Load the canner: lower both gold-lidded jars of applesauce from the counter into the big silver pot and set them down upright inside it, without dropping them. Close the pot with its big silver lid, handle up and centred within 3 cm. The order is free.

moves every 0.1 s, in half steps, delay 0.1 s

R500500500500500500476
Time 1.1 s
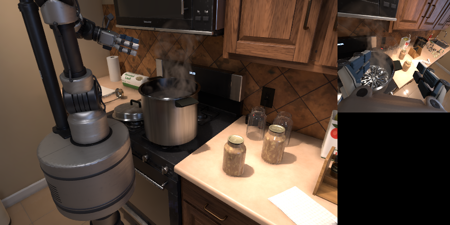C527 R463553506592539510511500401120e421495427

R513506498
R534514497499502504500
R562526495499504507500
R583536495501504511500
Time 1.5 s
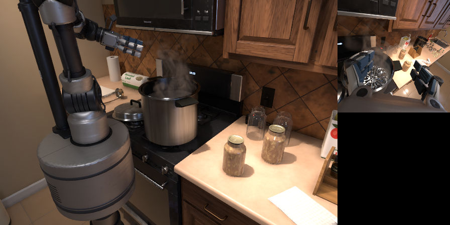C527 R468554506591540509510499400103e420495426

R596542492501504511500
R603544490500504513500
R607546489500504513500
R608546490501504514500
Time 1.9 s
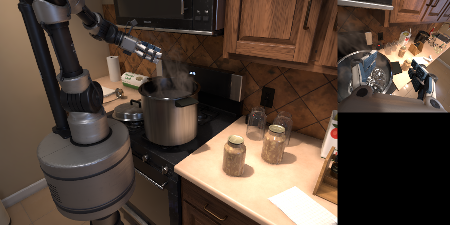C527 R487563504588548506506500400096e415494429

R608546490500504513500
R607546491501504511500
R607548491501504511500
R607546491501504511500
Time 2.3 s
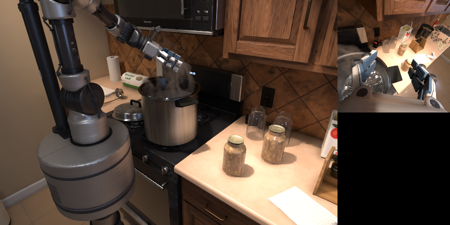C527 R508572503583555503503501400096e416493441

R608546490500504513500
R607548489500504513500
R607550486501504511500
R604550483501504508500
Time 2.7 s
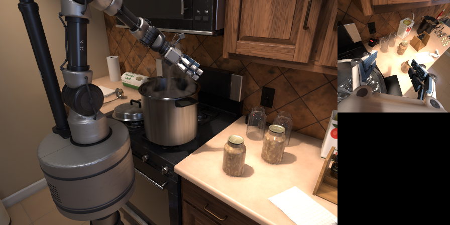C527 R530582501578563500500501400096e428494453

R605552479501504508500
R603554477501504508500
R601556473499504507500
R598558471500502506500
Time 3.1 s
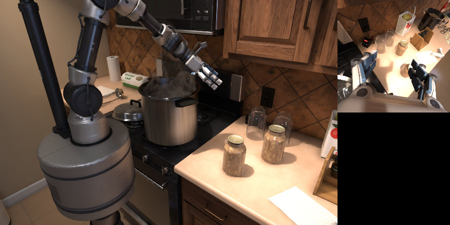C527 R550592497574568498497501400096e445499461

R595558468500502506500
R595560465500502506500
R595562463499502504500
R595564460500502503500
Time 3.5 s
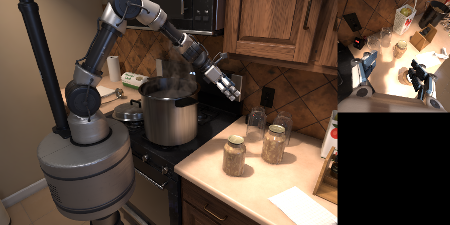C527 R569604490570571497495500400096e462508465

R592562460500502503500
R590562459500502503500
R589560460500502503500
R584558463500500503500
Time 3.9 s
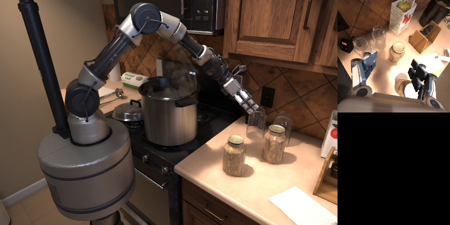C527 R587617482568573496494500400096e478520464

R570546470500500503500
R551534477
R532518488
hold
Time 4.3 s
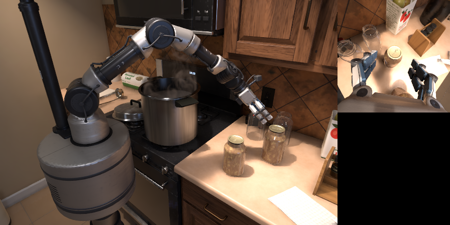C527 R598625477566575496493500400096e489533462

hold
hold
R517516499
R535534496
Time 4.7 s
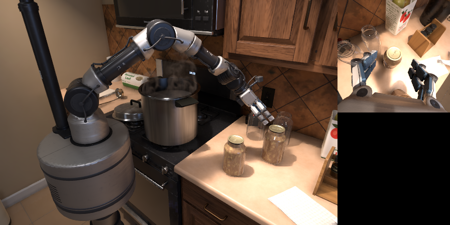C527 R600626476567574496493500400096e490534462

R555556491
R565564492
R558560494
R545546496
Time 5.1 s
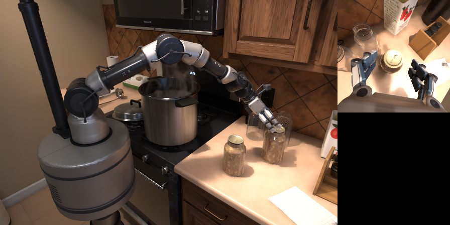C527 R611637475566575496493500400096e497547462

R534534497
R525526498
R517516499
hold
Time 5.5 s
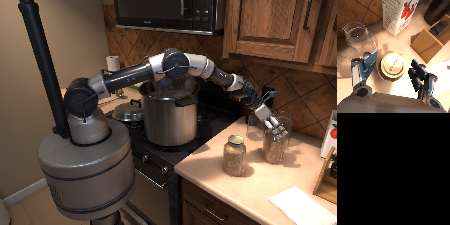C527 R616643474566575496493500400096e501560462

hold
R498500499500500500460
R500500500500500500460
R500500500500500500460
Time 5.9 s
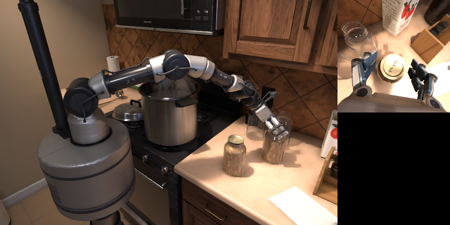C527 R617644474567574496493500400093e502561462

R499500502500500500460
R499500502500500500460
R500500500500500500460
R500500500500500500490
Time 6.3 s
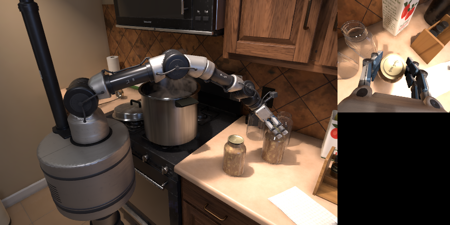C527 R617644474567574496493500400069e502561462

R502502501500500500490
R502502501500500500490
hold
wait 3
R500478500
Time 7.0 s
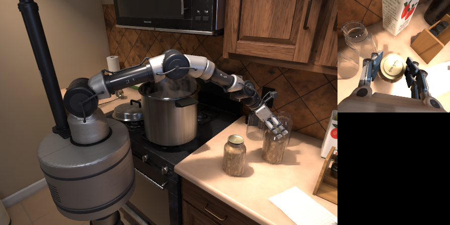C527 R617644474567574496493500400069e502561462

R498452499
R489420488
R478396473500498497500
R455386454500496497500
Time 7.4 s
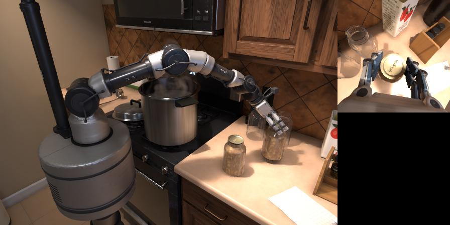C527 R616636473566575496493500400069e501556461

R443392444500494497500
R437392444500494497500
R432394450498494499500
R432390469498494499500
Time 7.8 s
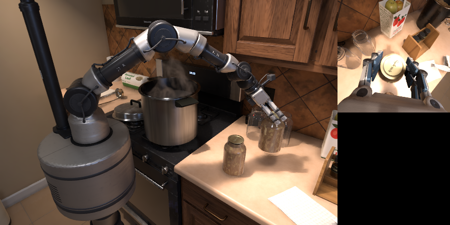C527 R607620464566575498497500400069e491534454

R429388487500494497500
R428388510501494498500
R427388527501492498500
R430392543500492497500
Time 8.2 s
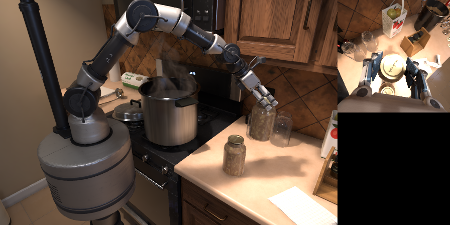C527 R591599461566575501502500400069e477516451

R433396551500492497500
R432398555500492497500
R431398557500490497500
R427404558500492497500
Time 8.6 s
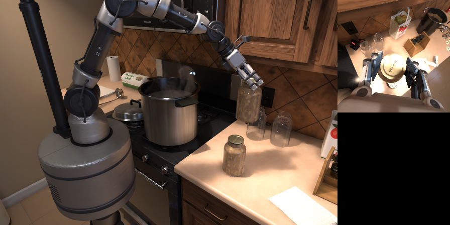C527 R578581471566575505507500400069e461505452

R424412564501492498500
R418424569503492497500
R412436575503490497500
R407450576500490497500
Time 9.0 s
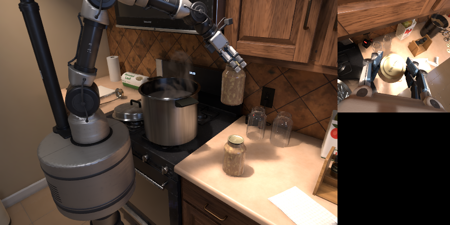C527 R563567483566575508512500401069e447498453

R404464579500490497500
R403478580501492498500
R402486582503492500500
R400488580501492498500
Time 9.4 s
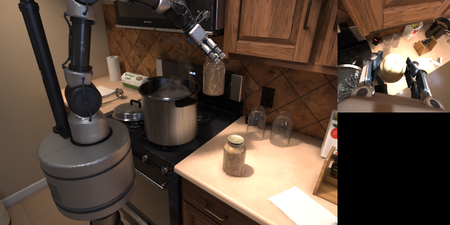C527 R544562498565575512518500402069e434495452

R400490580501492498500
R403490580501492498500
R403492580502492501500
R403490580501490498500
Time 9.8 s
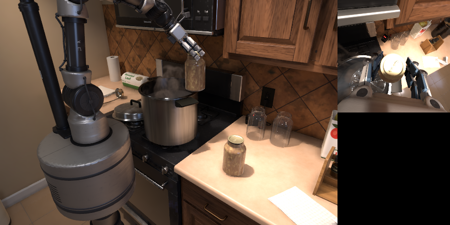C527 R525562514565575515523499403068e426494450

R400492580501490498500
R400490580501490498500
R401492579503492500500
R407492576503492500500
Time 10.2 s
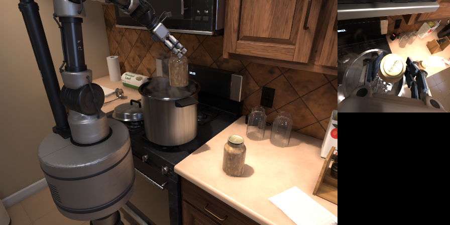C527 R506562529564575518528499404068e422493450

R415492569503492500500
R433490554
R452490538501496498500
R476490519
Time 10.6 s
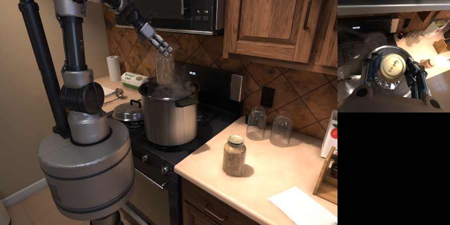C527 R491563542563575521532500405068e422494454

hold
R498490499
hold
hold
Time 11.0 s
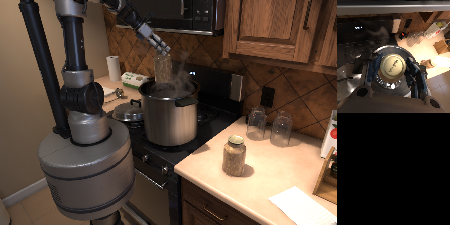C527 R489562544563574522532500405068e421494455

hold
hold
R497490497
hold
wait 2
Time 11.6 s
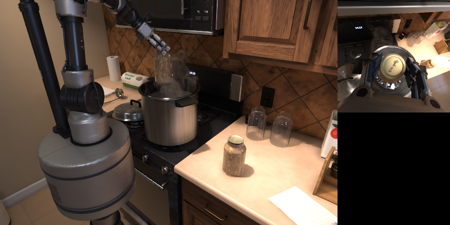C527 R489562544563574522532500405068e421494455

R506512508
R516534519
R530562533
R536576541
R534586540
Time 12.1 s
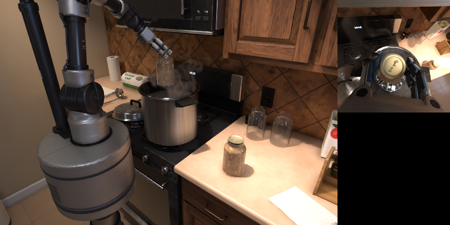C527 R492569547564574522532500405069e424495460

R527586533
R517578523
R510570513
R503564505
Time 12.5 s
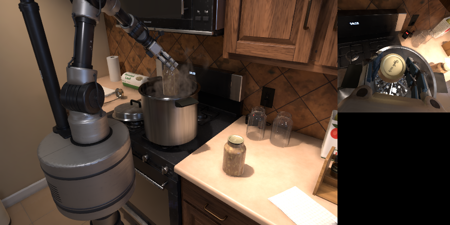C527 R499587555563574522532500405069e430500474

R500564500
R497568497
R497570497
R495572496
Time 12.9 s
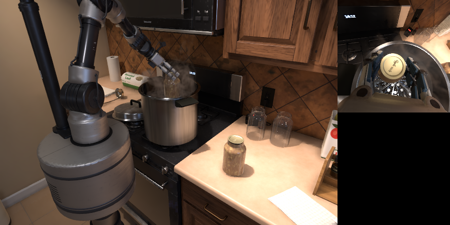C527 R500599556564574522533501405069e434503482

R497570495
R497572495
R497574495
R497576495
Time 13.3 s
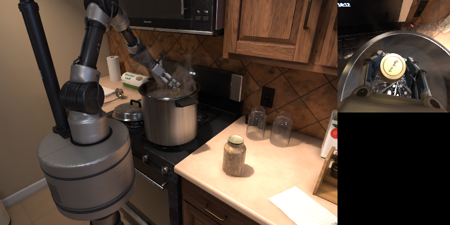C527 R500613556564574523533501406069e437508489

R498572496
R497562495
R497550495
R497536495
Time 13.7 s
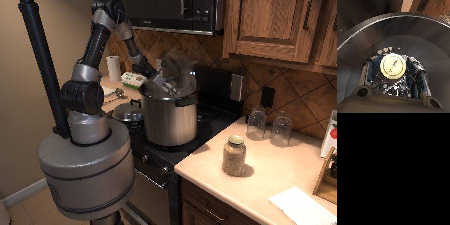C527 R500629556564574523533501405069e440515497

R498528496
R500516497
hold
hold
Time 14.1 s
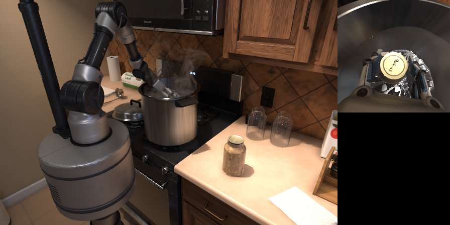C527 R500635556563574522533500405069e442518500

R498502499
hold
R500504500500500500517
hold
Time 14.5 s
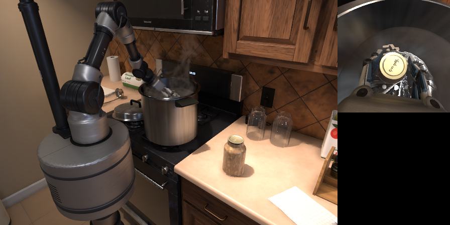C527 R500635556563574522532500405069e442518500

hold
R500500500
hold
hold
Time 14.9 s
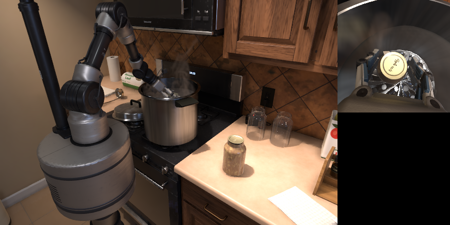C527 R500635556563574522532500405086e442519501

R500490500
R500470500
R500450500
R498440499
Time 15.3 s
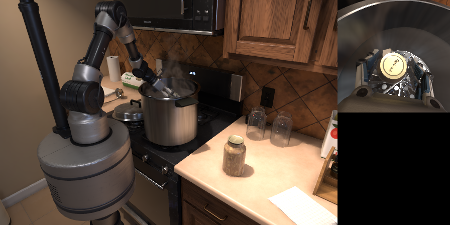C527 R500634556563574522532500405086e441517499

R500436494
R498434490
R499432483
R495430475
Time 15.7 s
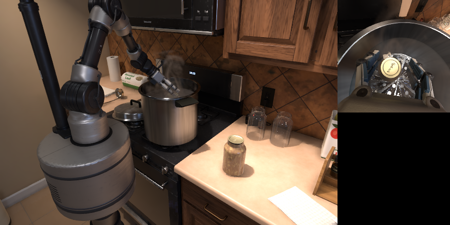C527 R499621555563574522533500405086e438510492

R496428471
R496430468
R496436471
R497450476
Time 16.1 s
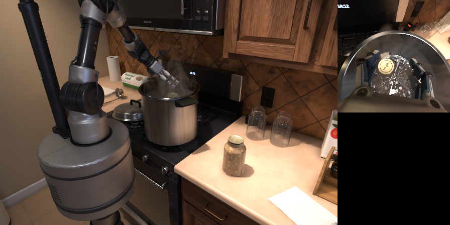C527 R498608550563574522533501405086e434503480

R497470485
R500486494
hold
R502500501
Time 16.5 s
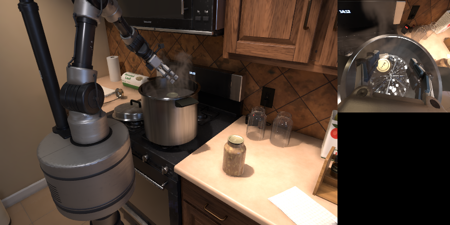C527 R498599546563574522532500405086e431500474

hold
hold
hold
hold
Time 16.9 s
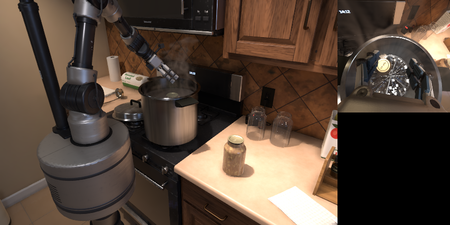C527 R498599546563574522532500405086e431500474

hold
hold
hold
hold
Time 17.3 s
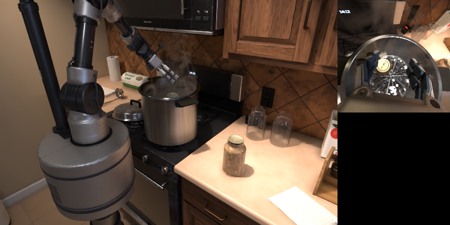C527 R498599546563574522532500405086e431500474

hold
hold
hold
hold
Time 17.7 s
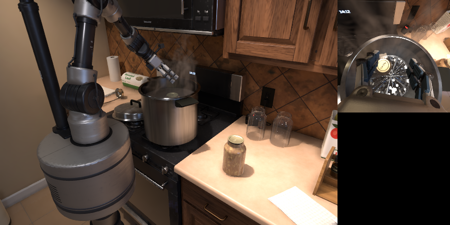C527 R498599546563574522532500405086e431500474

R514498480499506502510
R529496456500514503500
R547496430500522506500
R558496410501528508500
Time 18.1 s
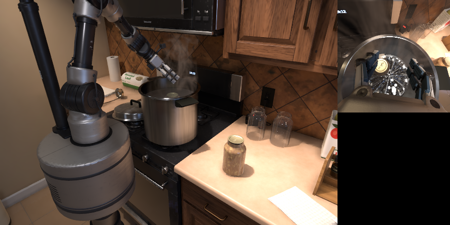C527 R500599542564575519528500404089e432499472

R566496401501534508500
R568496398499534507500
R567500397499532507500
R567506397499532507500
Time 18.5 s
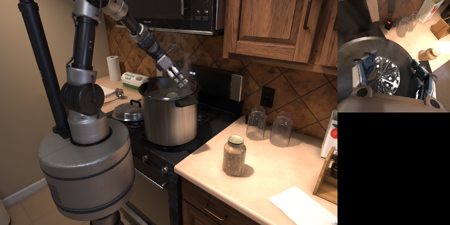C527 R513598524562578507508502400096e435498467

R567512397499532507500
R567518400499530504500
R566526401499526504500
R566532401499524504500
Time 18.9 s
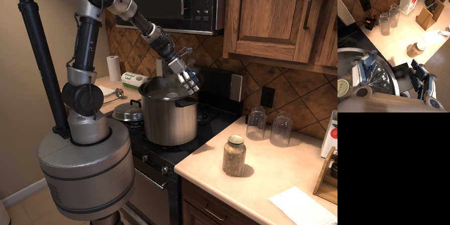C527 R526600503558581494487502401096e440498464

R564540403499524504500
R565546405499522504500
R562552408499520504500
R561556410500516503500
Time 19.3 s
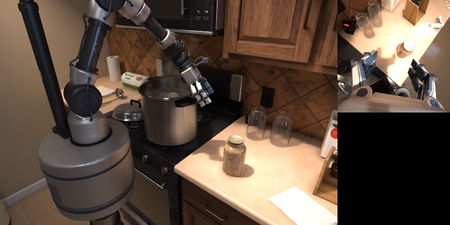C527 R539608484553583485471501404096e450502462

R557556415499514502500
R550554422499514502500
R541542440499510502500
R528530461500508500500
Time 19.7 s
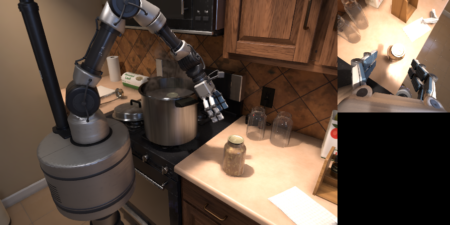C527 R549617469550585480462500407096e463507460

R516514482
R505504494
hold
hold
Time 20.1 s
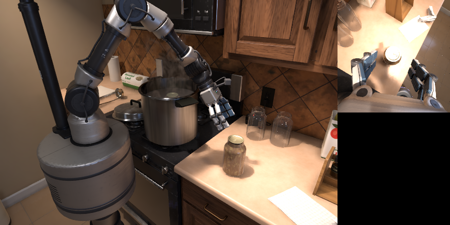C527 R554623461548585478458500409096e468510459

hold
hold
hold
R500502503
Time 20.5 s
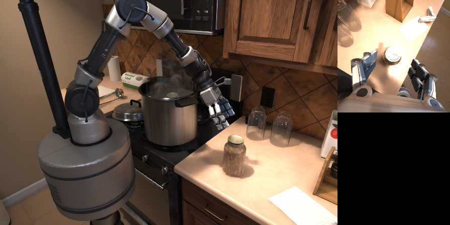C527 R554623462548585478458500409096e468510459

hold
hold
hold
hold
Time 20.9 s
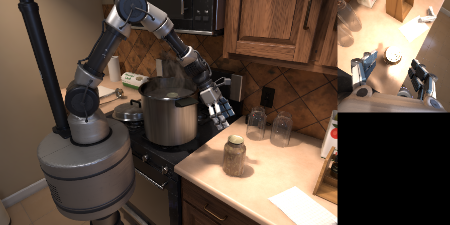C527 R554623462548585478458500409096e468510459

R511520493
R523542488
R537568481
R545576481
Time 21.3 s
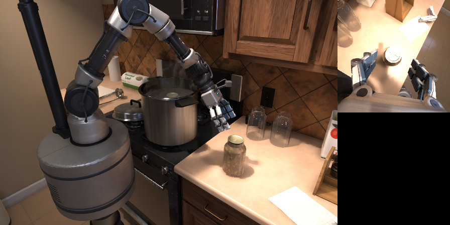C527 R556626461548585478458500409096e471513459

R540568481
R530554486
R522540490
R518532491500500500500
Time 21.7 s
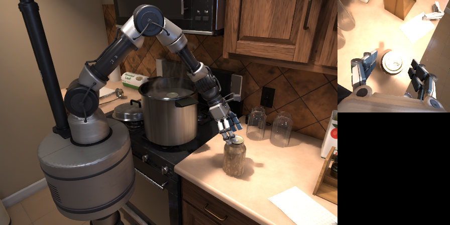C527 R564640457548585478458500409096e481522459

R512518495
hold
hold
R499498502500500500460
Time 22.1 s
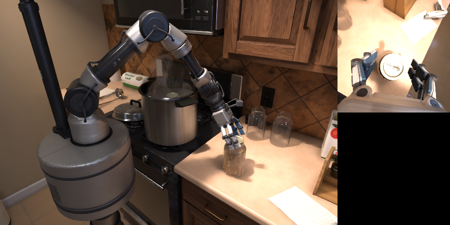C527 R566644456548585478458500409096e485526459

R502500501500500500460
R502500501500500500460
R500500500500500500460
R500500500500500500460
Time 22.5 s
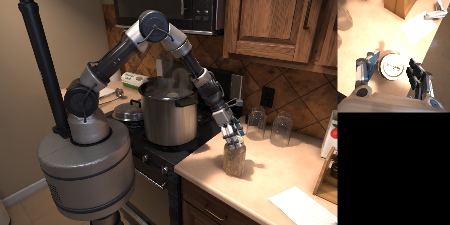C527 R566644456548585478458500409085e485526459

R500500500500500500460
R502500501500500500490
R502500501500500500490
R502500501500500500490
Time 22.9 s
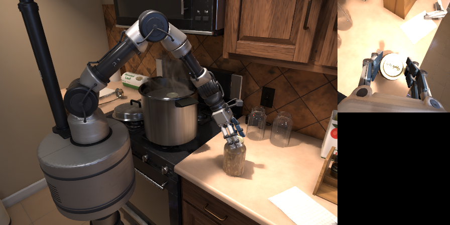C527 R566644456548585477457500409069e485526459

hold
hold
hold
hold
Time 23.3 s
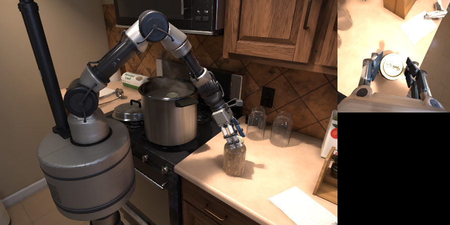C527 R566644456548585477457500409069e485526459

R502478501
R502452501500498500500
R502418501501494498500
R496392502501490498500
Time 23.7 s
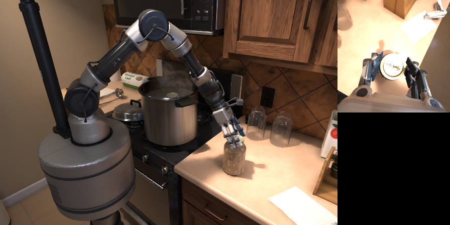C527 R566643456547585477458499409069e483524459

R492378504500484497500
R489372509500480497500
R483372517500480497500
R478372523501482498500
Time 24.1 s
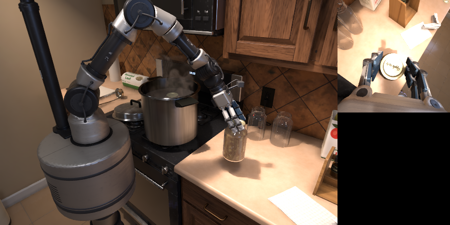C527 R566624457549585482465500406069e472513455

R474374528500484500500
R474374528498484499500
R473372529500484497500
R471372531500484497500
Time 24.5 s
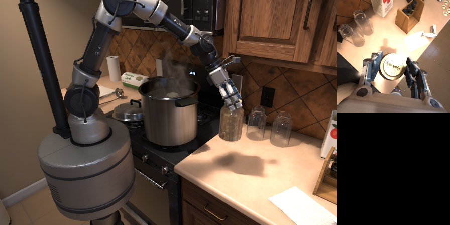C527 R561598462551585488478500402069e458503453

R469378534501484498500
R464382540501484498500
R452394551501484498500
R438406563500482497500
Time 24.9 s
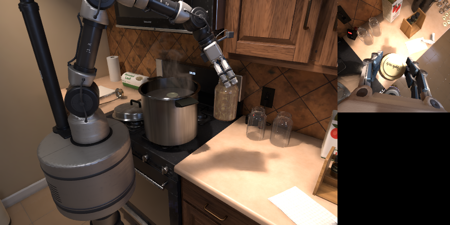C527 R555576469552585494489500401069e445498451

R427428574500480497500
R420450582501482498500
R417472585501482498500
R416484586501482498500
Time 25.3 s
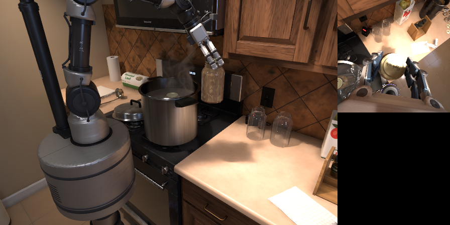C527 R541563482553585500501500400069e433495450

R413490586501482498500
R412490588502484501500
R412492588500484500500
R414492589500484500500
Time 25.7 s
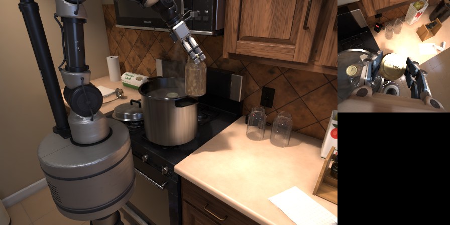C527 R525562499552585507513500401069e425493448

R415492588501482498500
R413492586503482500500
R417492582503484500500
R424492574502486501500
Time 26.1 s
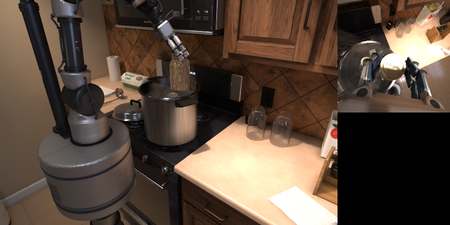C527 R508563517552585512524500403069e421493448

R442490559500488500500
R461492540500492500500
R479492519
R492492506
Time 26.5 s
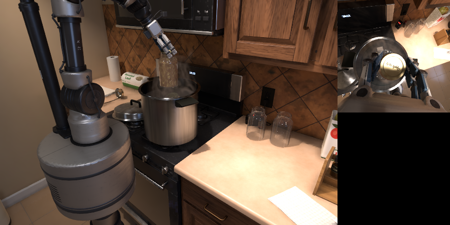C527 R496563529550585516531499405069e421493449

hold
hold
hold
hold
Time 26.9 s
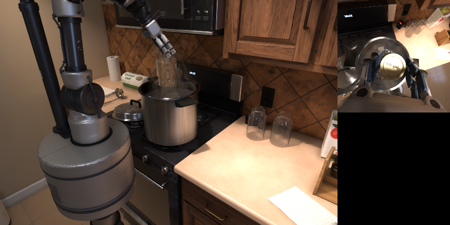C527 R495563530550585517532500405069e421493450

R497490497
hold
hold
R497492497
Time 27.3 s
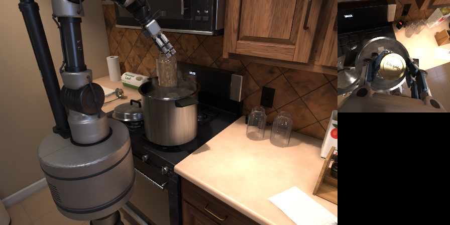C527 R495562530550585517532500405069e421493450

hold
hold
R505514494
R515536492
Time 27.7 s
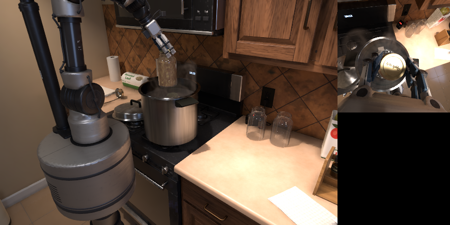C527 R495562529550585517532500405069e421493449

R528568489500500500500
R535582490
R532590488
R525586489
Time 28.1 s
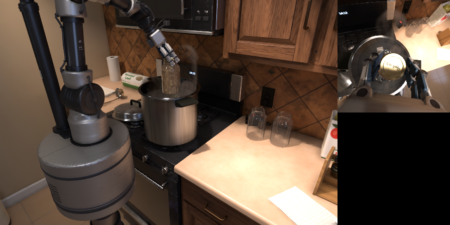C527 R500575528550585517532501405069e424494453

R515578492
R508568494
R501564496
R498566496
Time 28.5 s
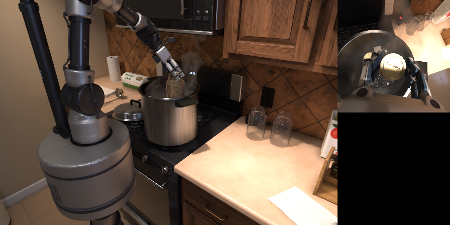C527 R505592527550585517532500405069e430495459

R497570497
R496570499
R496570499
R494572498
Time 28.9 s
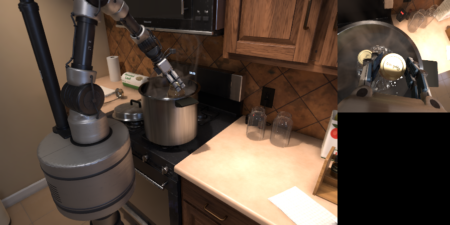C527 R505606527551584518532500405069e435498466

R495572496
R495574496
R495574496
R495572496
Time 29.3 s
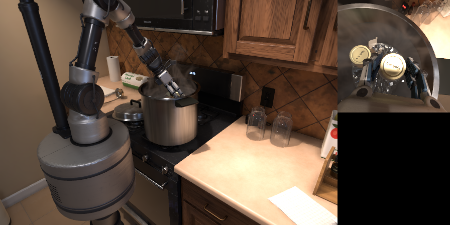C527 R505620527551584518532501405069e441502474

R497562495
R497550495
R497536495
R497528495
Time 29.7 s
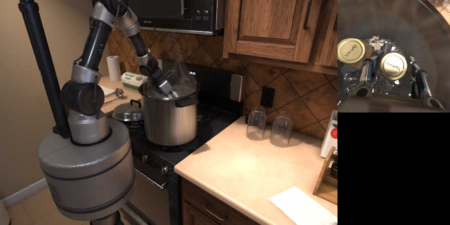C527 R505632527550585518532501405069e447507482

R497516497
R498508496
hold
hold
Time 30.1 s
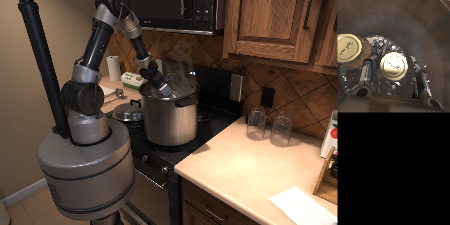C527 R505635527551585517532500405069e448509484

R498506499499500502517
hold
hold
R501502498
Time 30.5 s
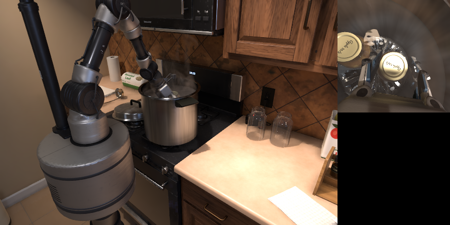C527 R505636527550585517532500405075e448509484

hold
hold
R500498500
R500480500
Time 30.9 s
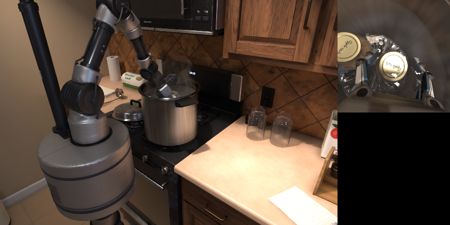C527 R505636527550585517532500405086e449509484

R500460500
R500444500
R499440502
R498436506
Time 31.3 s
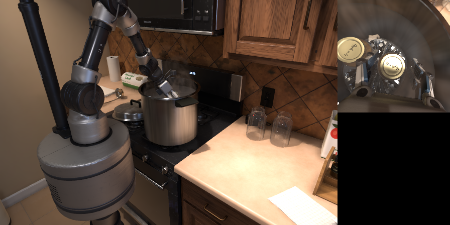C527 R505629526550585517532500405086e445506480

R494434510
R489430517
R486428522
R484430525500500500500
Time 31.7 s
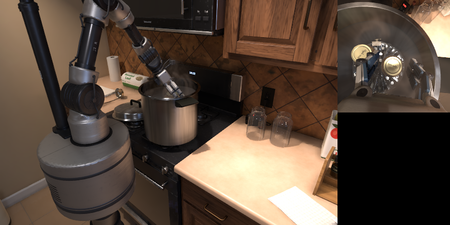C527 R504618528550585517532500405086e439501473

R484432525
R486444520
R490458515
R496478507
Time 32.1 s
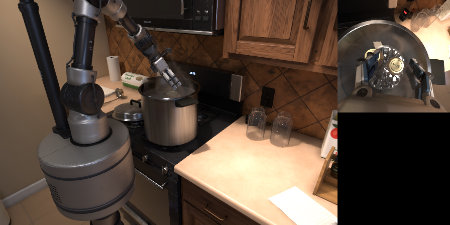C527 R500603533550585517532500405086e433498467

hold
R502500501
hold
hold
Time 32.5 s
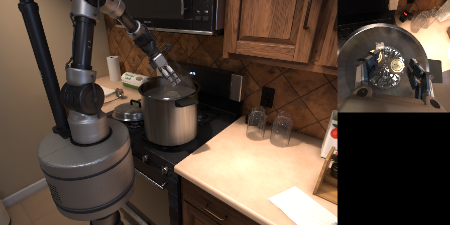C527 R500600534550585517532500405086e432497467

hold
hold
hold
hold
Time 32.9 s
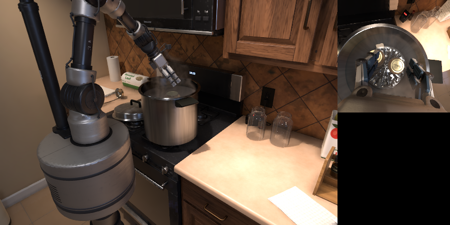C527 R500600534550585517532500405086e432497467

hold
hold
hold
hold
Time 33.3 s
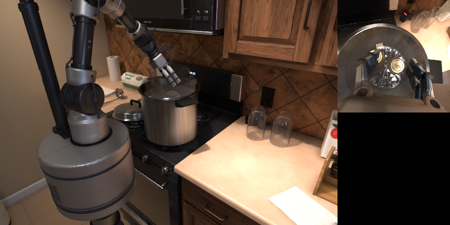C527 R500600534550585517532500405086e432497467

hold
hold
hold
R481500510506506502460
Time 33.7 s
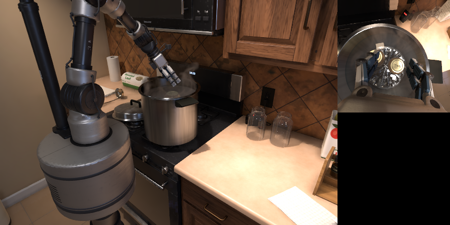C527 R500600534550585517532500405086e432497467

R459500523512512505460
R432498537518520510460
R414496545524524512464
R405496550527526515500
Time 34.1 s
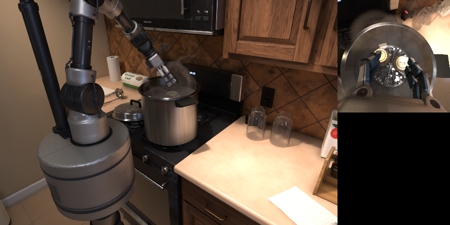C527 R493600538549585519525508403073e430497467

R402496551527528515500
R403496552527528515500
R401496555528528516500
R401496555528528516500
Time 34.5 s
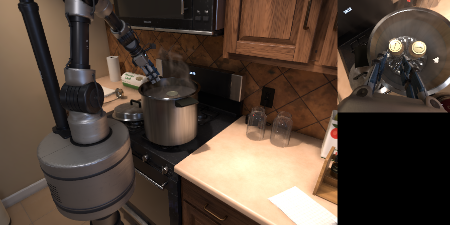C527 R474599548545585526504527404044e425497467

R399498554528528516500
R401506558528530516500
R402514563528528516500
R406528570527526515500
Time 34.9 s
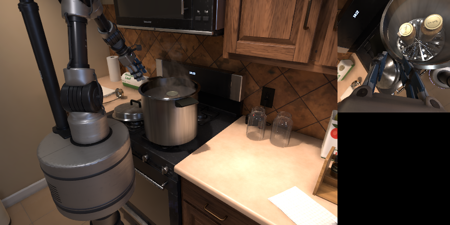C527 R457598557543584533485542410044e420497470

R411540574525524514500
R424556577522522511500
R434570578519520511500
R448582577516516509500
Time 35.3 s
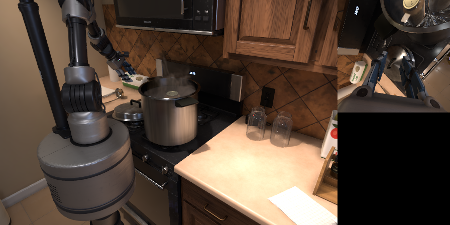C527 R437606573542581540464556425044e415502483

R458588577515512507500
R468592575510508506500
R473594572509508505500
R480594567507506504500
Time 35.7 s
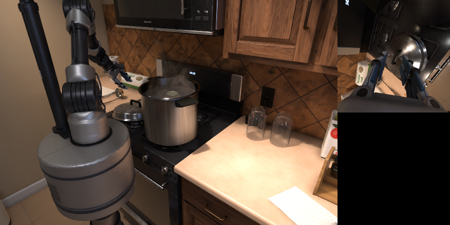C527 R428620586542580543455560434044e409515501

R481588563507506504500
R487566549506504502500
R490546533504502501500
R497524516
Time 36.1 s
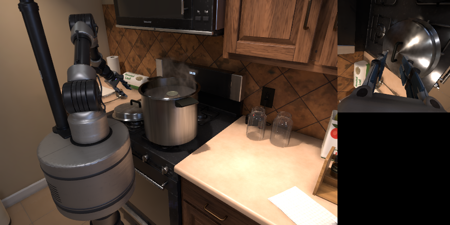C527 R424638599542579545450561439044e406530514

R500508506
hold
hold
R500500500
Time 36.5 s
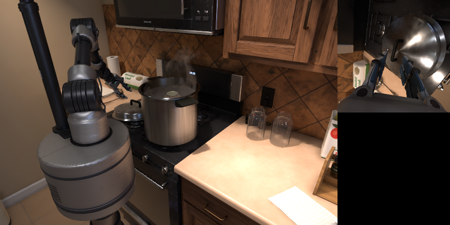C527 R423642602542578545449562440044e405533516

R506510505
R515528516
R529552527
R539570538
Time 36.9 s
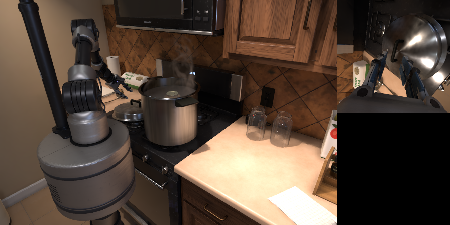C527 R424644603542578546449562440044e406535518

R539572538502500501500
R532560533
R525544526
R519534521
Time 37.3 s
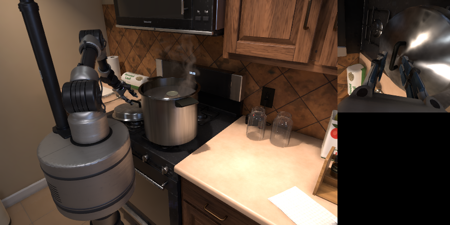C527 R431658610542579545449562440044e410547525

R514524514
R506512508
hold
hold
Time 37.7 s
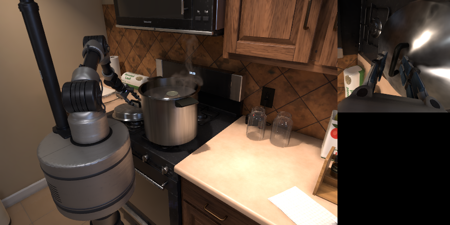C527 R434663613542579546449562440044e411553527

R500500500500500500460
R500500500500500500460
R500500500500500500460
R500500500500500500463
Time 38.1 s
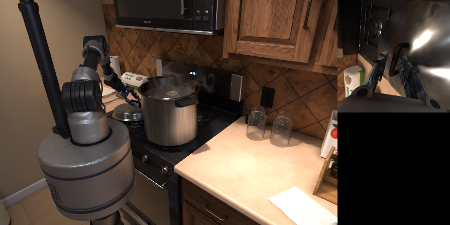C527 R434663613542579546449562440037e411553527

hold
hold
hold
hold
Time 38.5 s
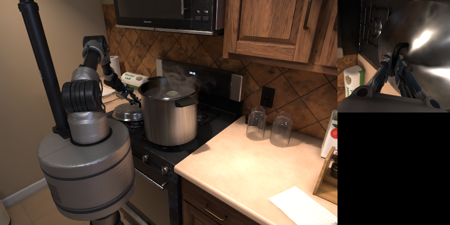C527 R434663613542579546449562441015e411553527

hold
hold
R500476500
R497452500
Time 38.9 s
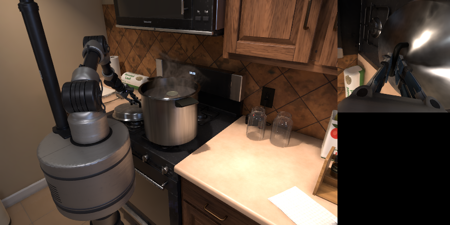C527 R434663613541579546449562441015e411553527

R489420501503500500500
R479400497506502500500
R469386497510506498500
R463384497511508499500
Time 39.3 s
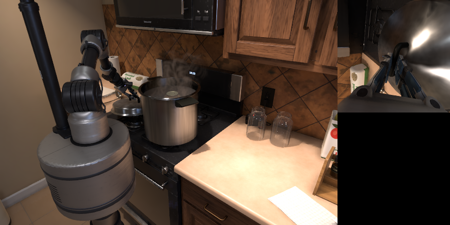C527 R432651613541578547448562441015e410544524

R459382499513508498500
R459380499513506498500
R463378497511506499500
R470376498510508501500
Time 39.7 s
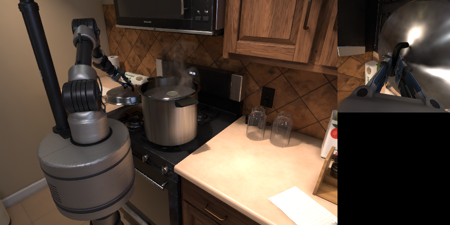C527 R425629613545574550446567448015e406532516

R477374499508508499500
R486372501507508498500
R494374498504508498500
R505374494503510500500
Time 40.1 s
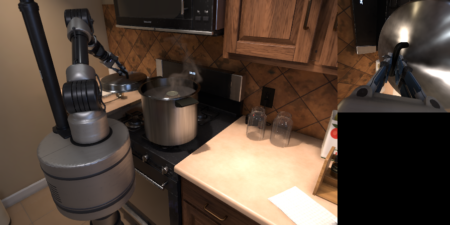C527 R420609612547572551444569454015e404522508

R524384478503512500500
R543400458504512498500
R566430435503514497500
R577458421501514498500
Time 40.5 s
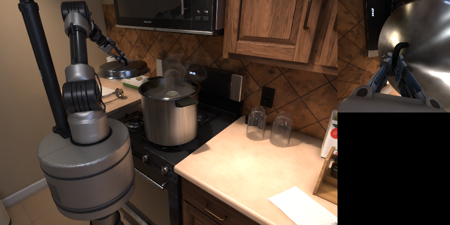C527 R424585609551572547440569459015e406515501

R584484417500516500500
R584494417500516500500
R584500414498516499500
R584498414498514499500
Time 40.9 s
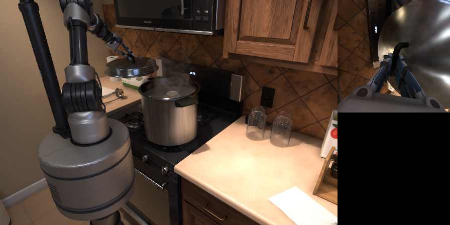C527 R440580593555572543437569466015e412506489

R584498414498514499500
R584498414498514499500
R584500414498516499500
R583498415500514500500
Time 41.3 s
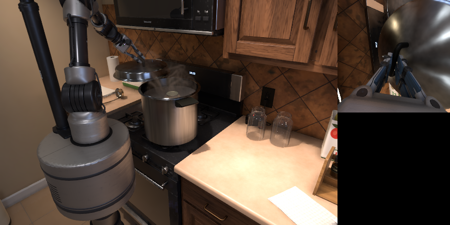C527 R455581578558572538434569470015e418500478

R583498415500514500500
R583498415500514500500
R582498412498516499500
R581498414498516499500
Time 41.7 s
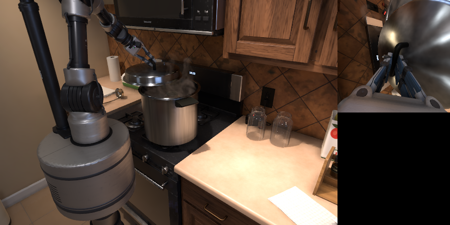C527 R474582559562572532431569477015e422496467

R577498419500514497500
R572498425500512497500
R554498443498510499500
R535498462498508499500
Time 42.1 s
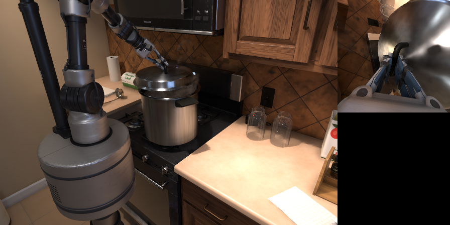C527 R490582543565572527430569484015e423495460

R517496483
hold
hold
hold
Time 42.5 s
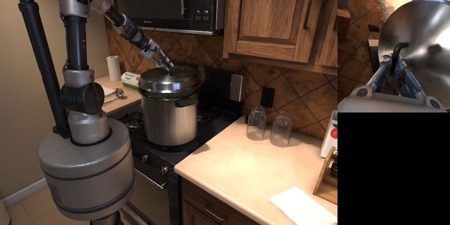C527 R495582538566572524430569486015e424495458

hold
hold
R494510498503500500500
R491524498504500498500
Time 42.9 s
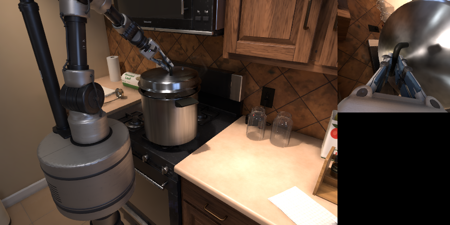C527 R495582538566572524429569486015e424495458

R491528498
R496520499
R498516499
R498514499
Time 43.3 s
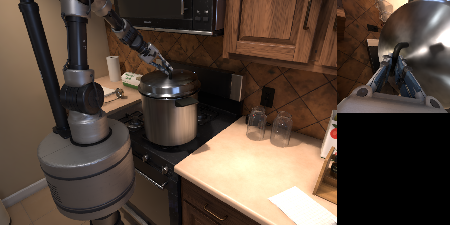C527 R494588538566571525430570487015e425495460

hold
R496500499
hold
hold
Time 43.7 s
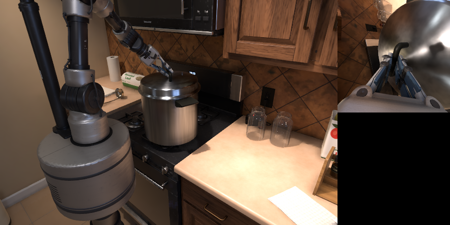C527 R494590538566571525430570487015e425495462

hold
R498500499500500500529
hold
hold
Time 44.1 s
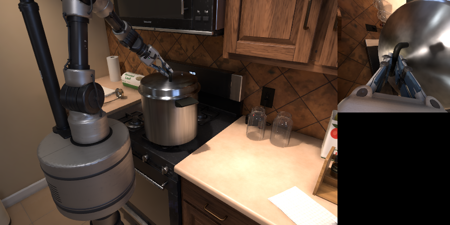C527 R494590538566571525430570487015e425495462

R500502500
hold
hold
hold
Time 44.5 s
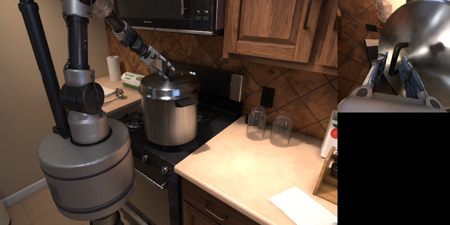C527 R494590538566571525430570487042e425495462

hold
R493492496
R481478492
R460458485
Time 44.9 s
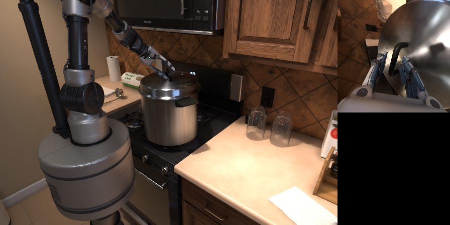C527 R494590538566571525430570487044e425495461

R444440479
R436432477500500500540
R437432475500500500540
R446442480500500500540
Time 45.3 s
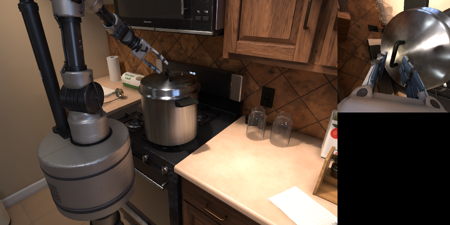C527 R484579534566571525430570487045e420493450

R460456485499500502540
R477474493499500502540
R491488498500500500540
R497498500500500500540
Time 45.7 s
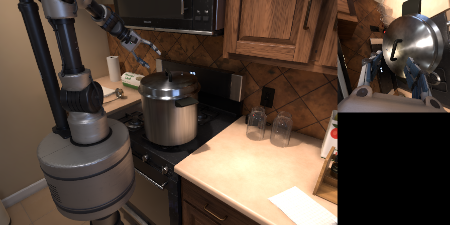C527 R475570531566571525430570487076e417493441

R500500500500500500535
hold
hold
hold
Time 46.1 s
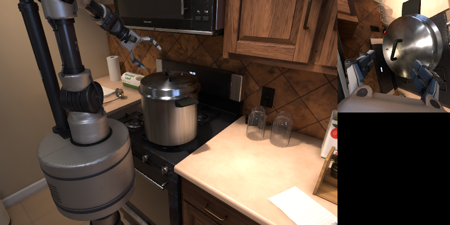C527 R475570531566571525430570487110e417493440

hold
hold
hold
hold
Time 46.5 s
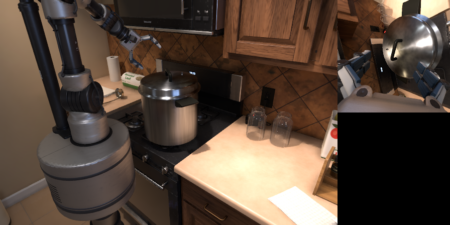C527 R475570531566571525430570487120e417493440

hold
hold
hold
hold
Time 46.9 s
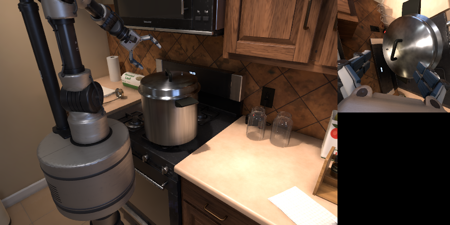C527 R475570531566571525430570487120e417493440

hold
hold
hold
hold
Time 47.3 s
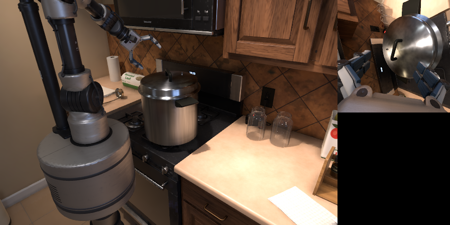C527 R475570531566571525430570487120e417493440

hold
hold
hold
hold
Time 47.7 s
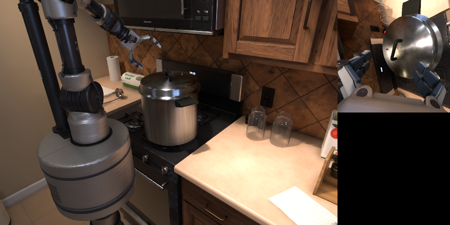C527 R475570531566571525430570487120e417493440

done
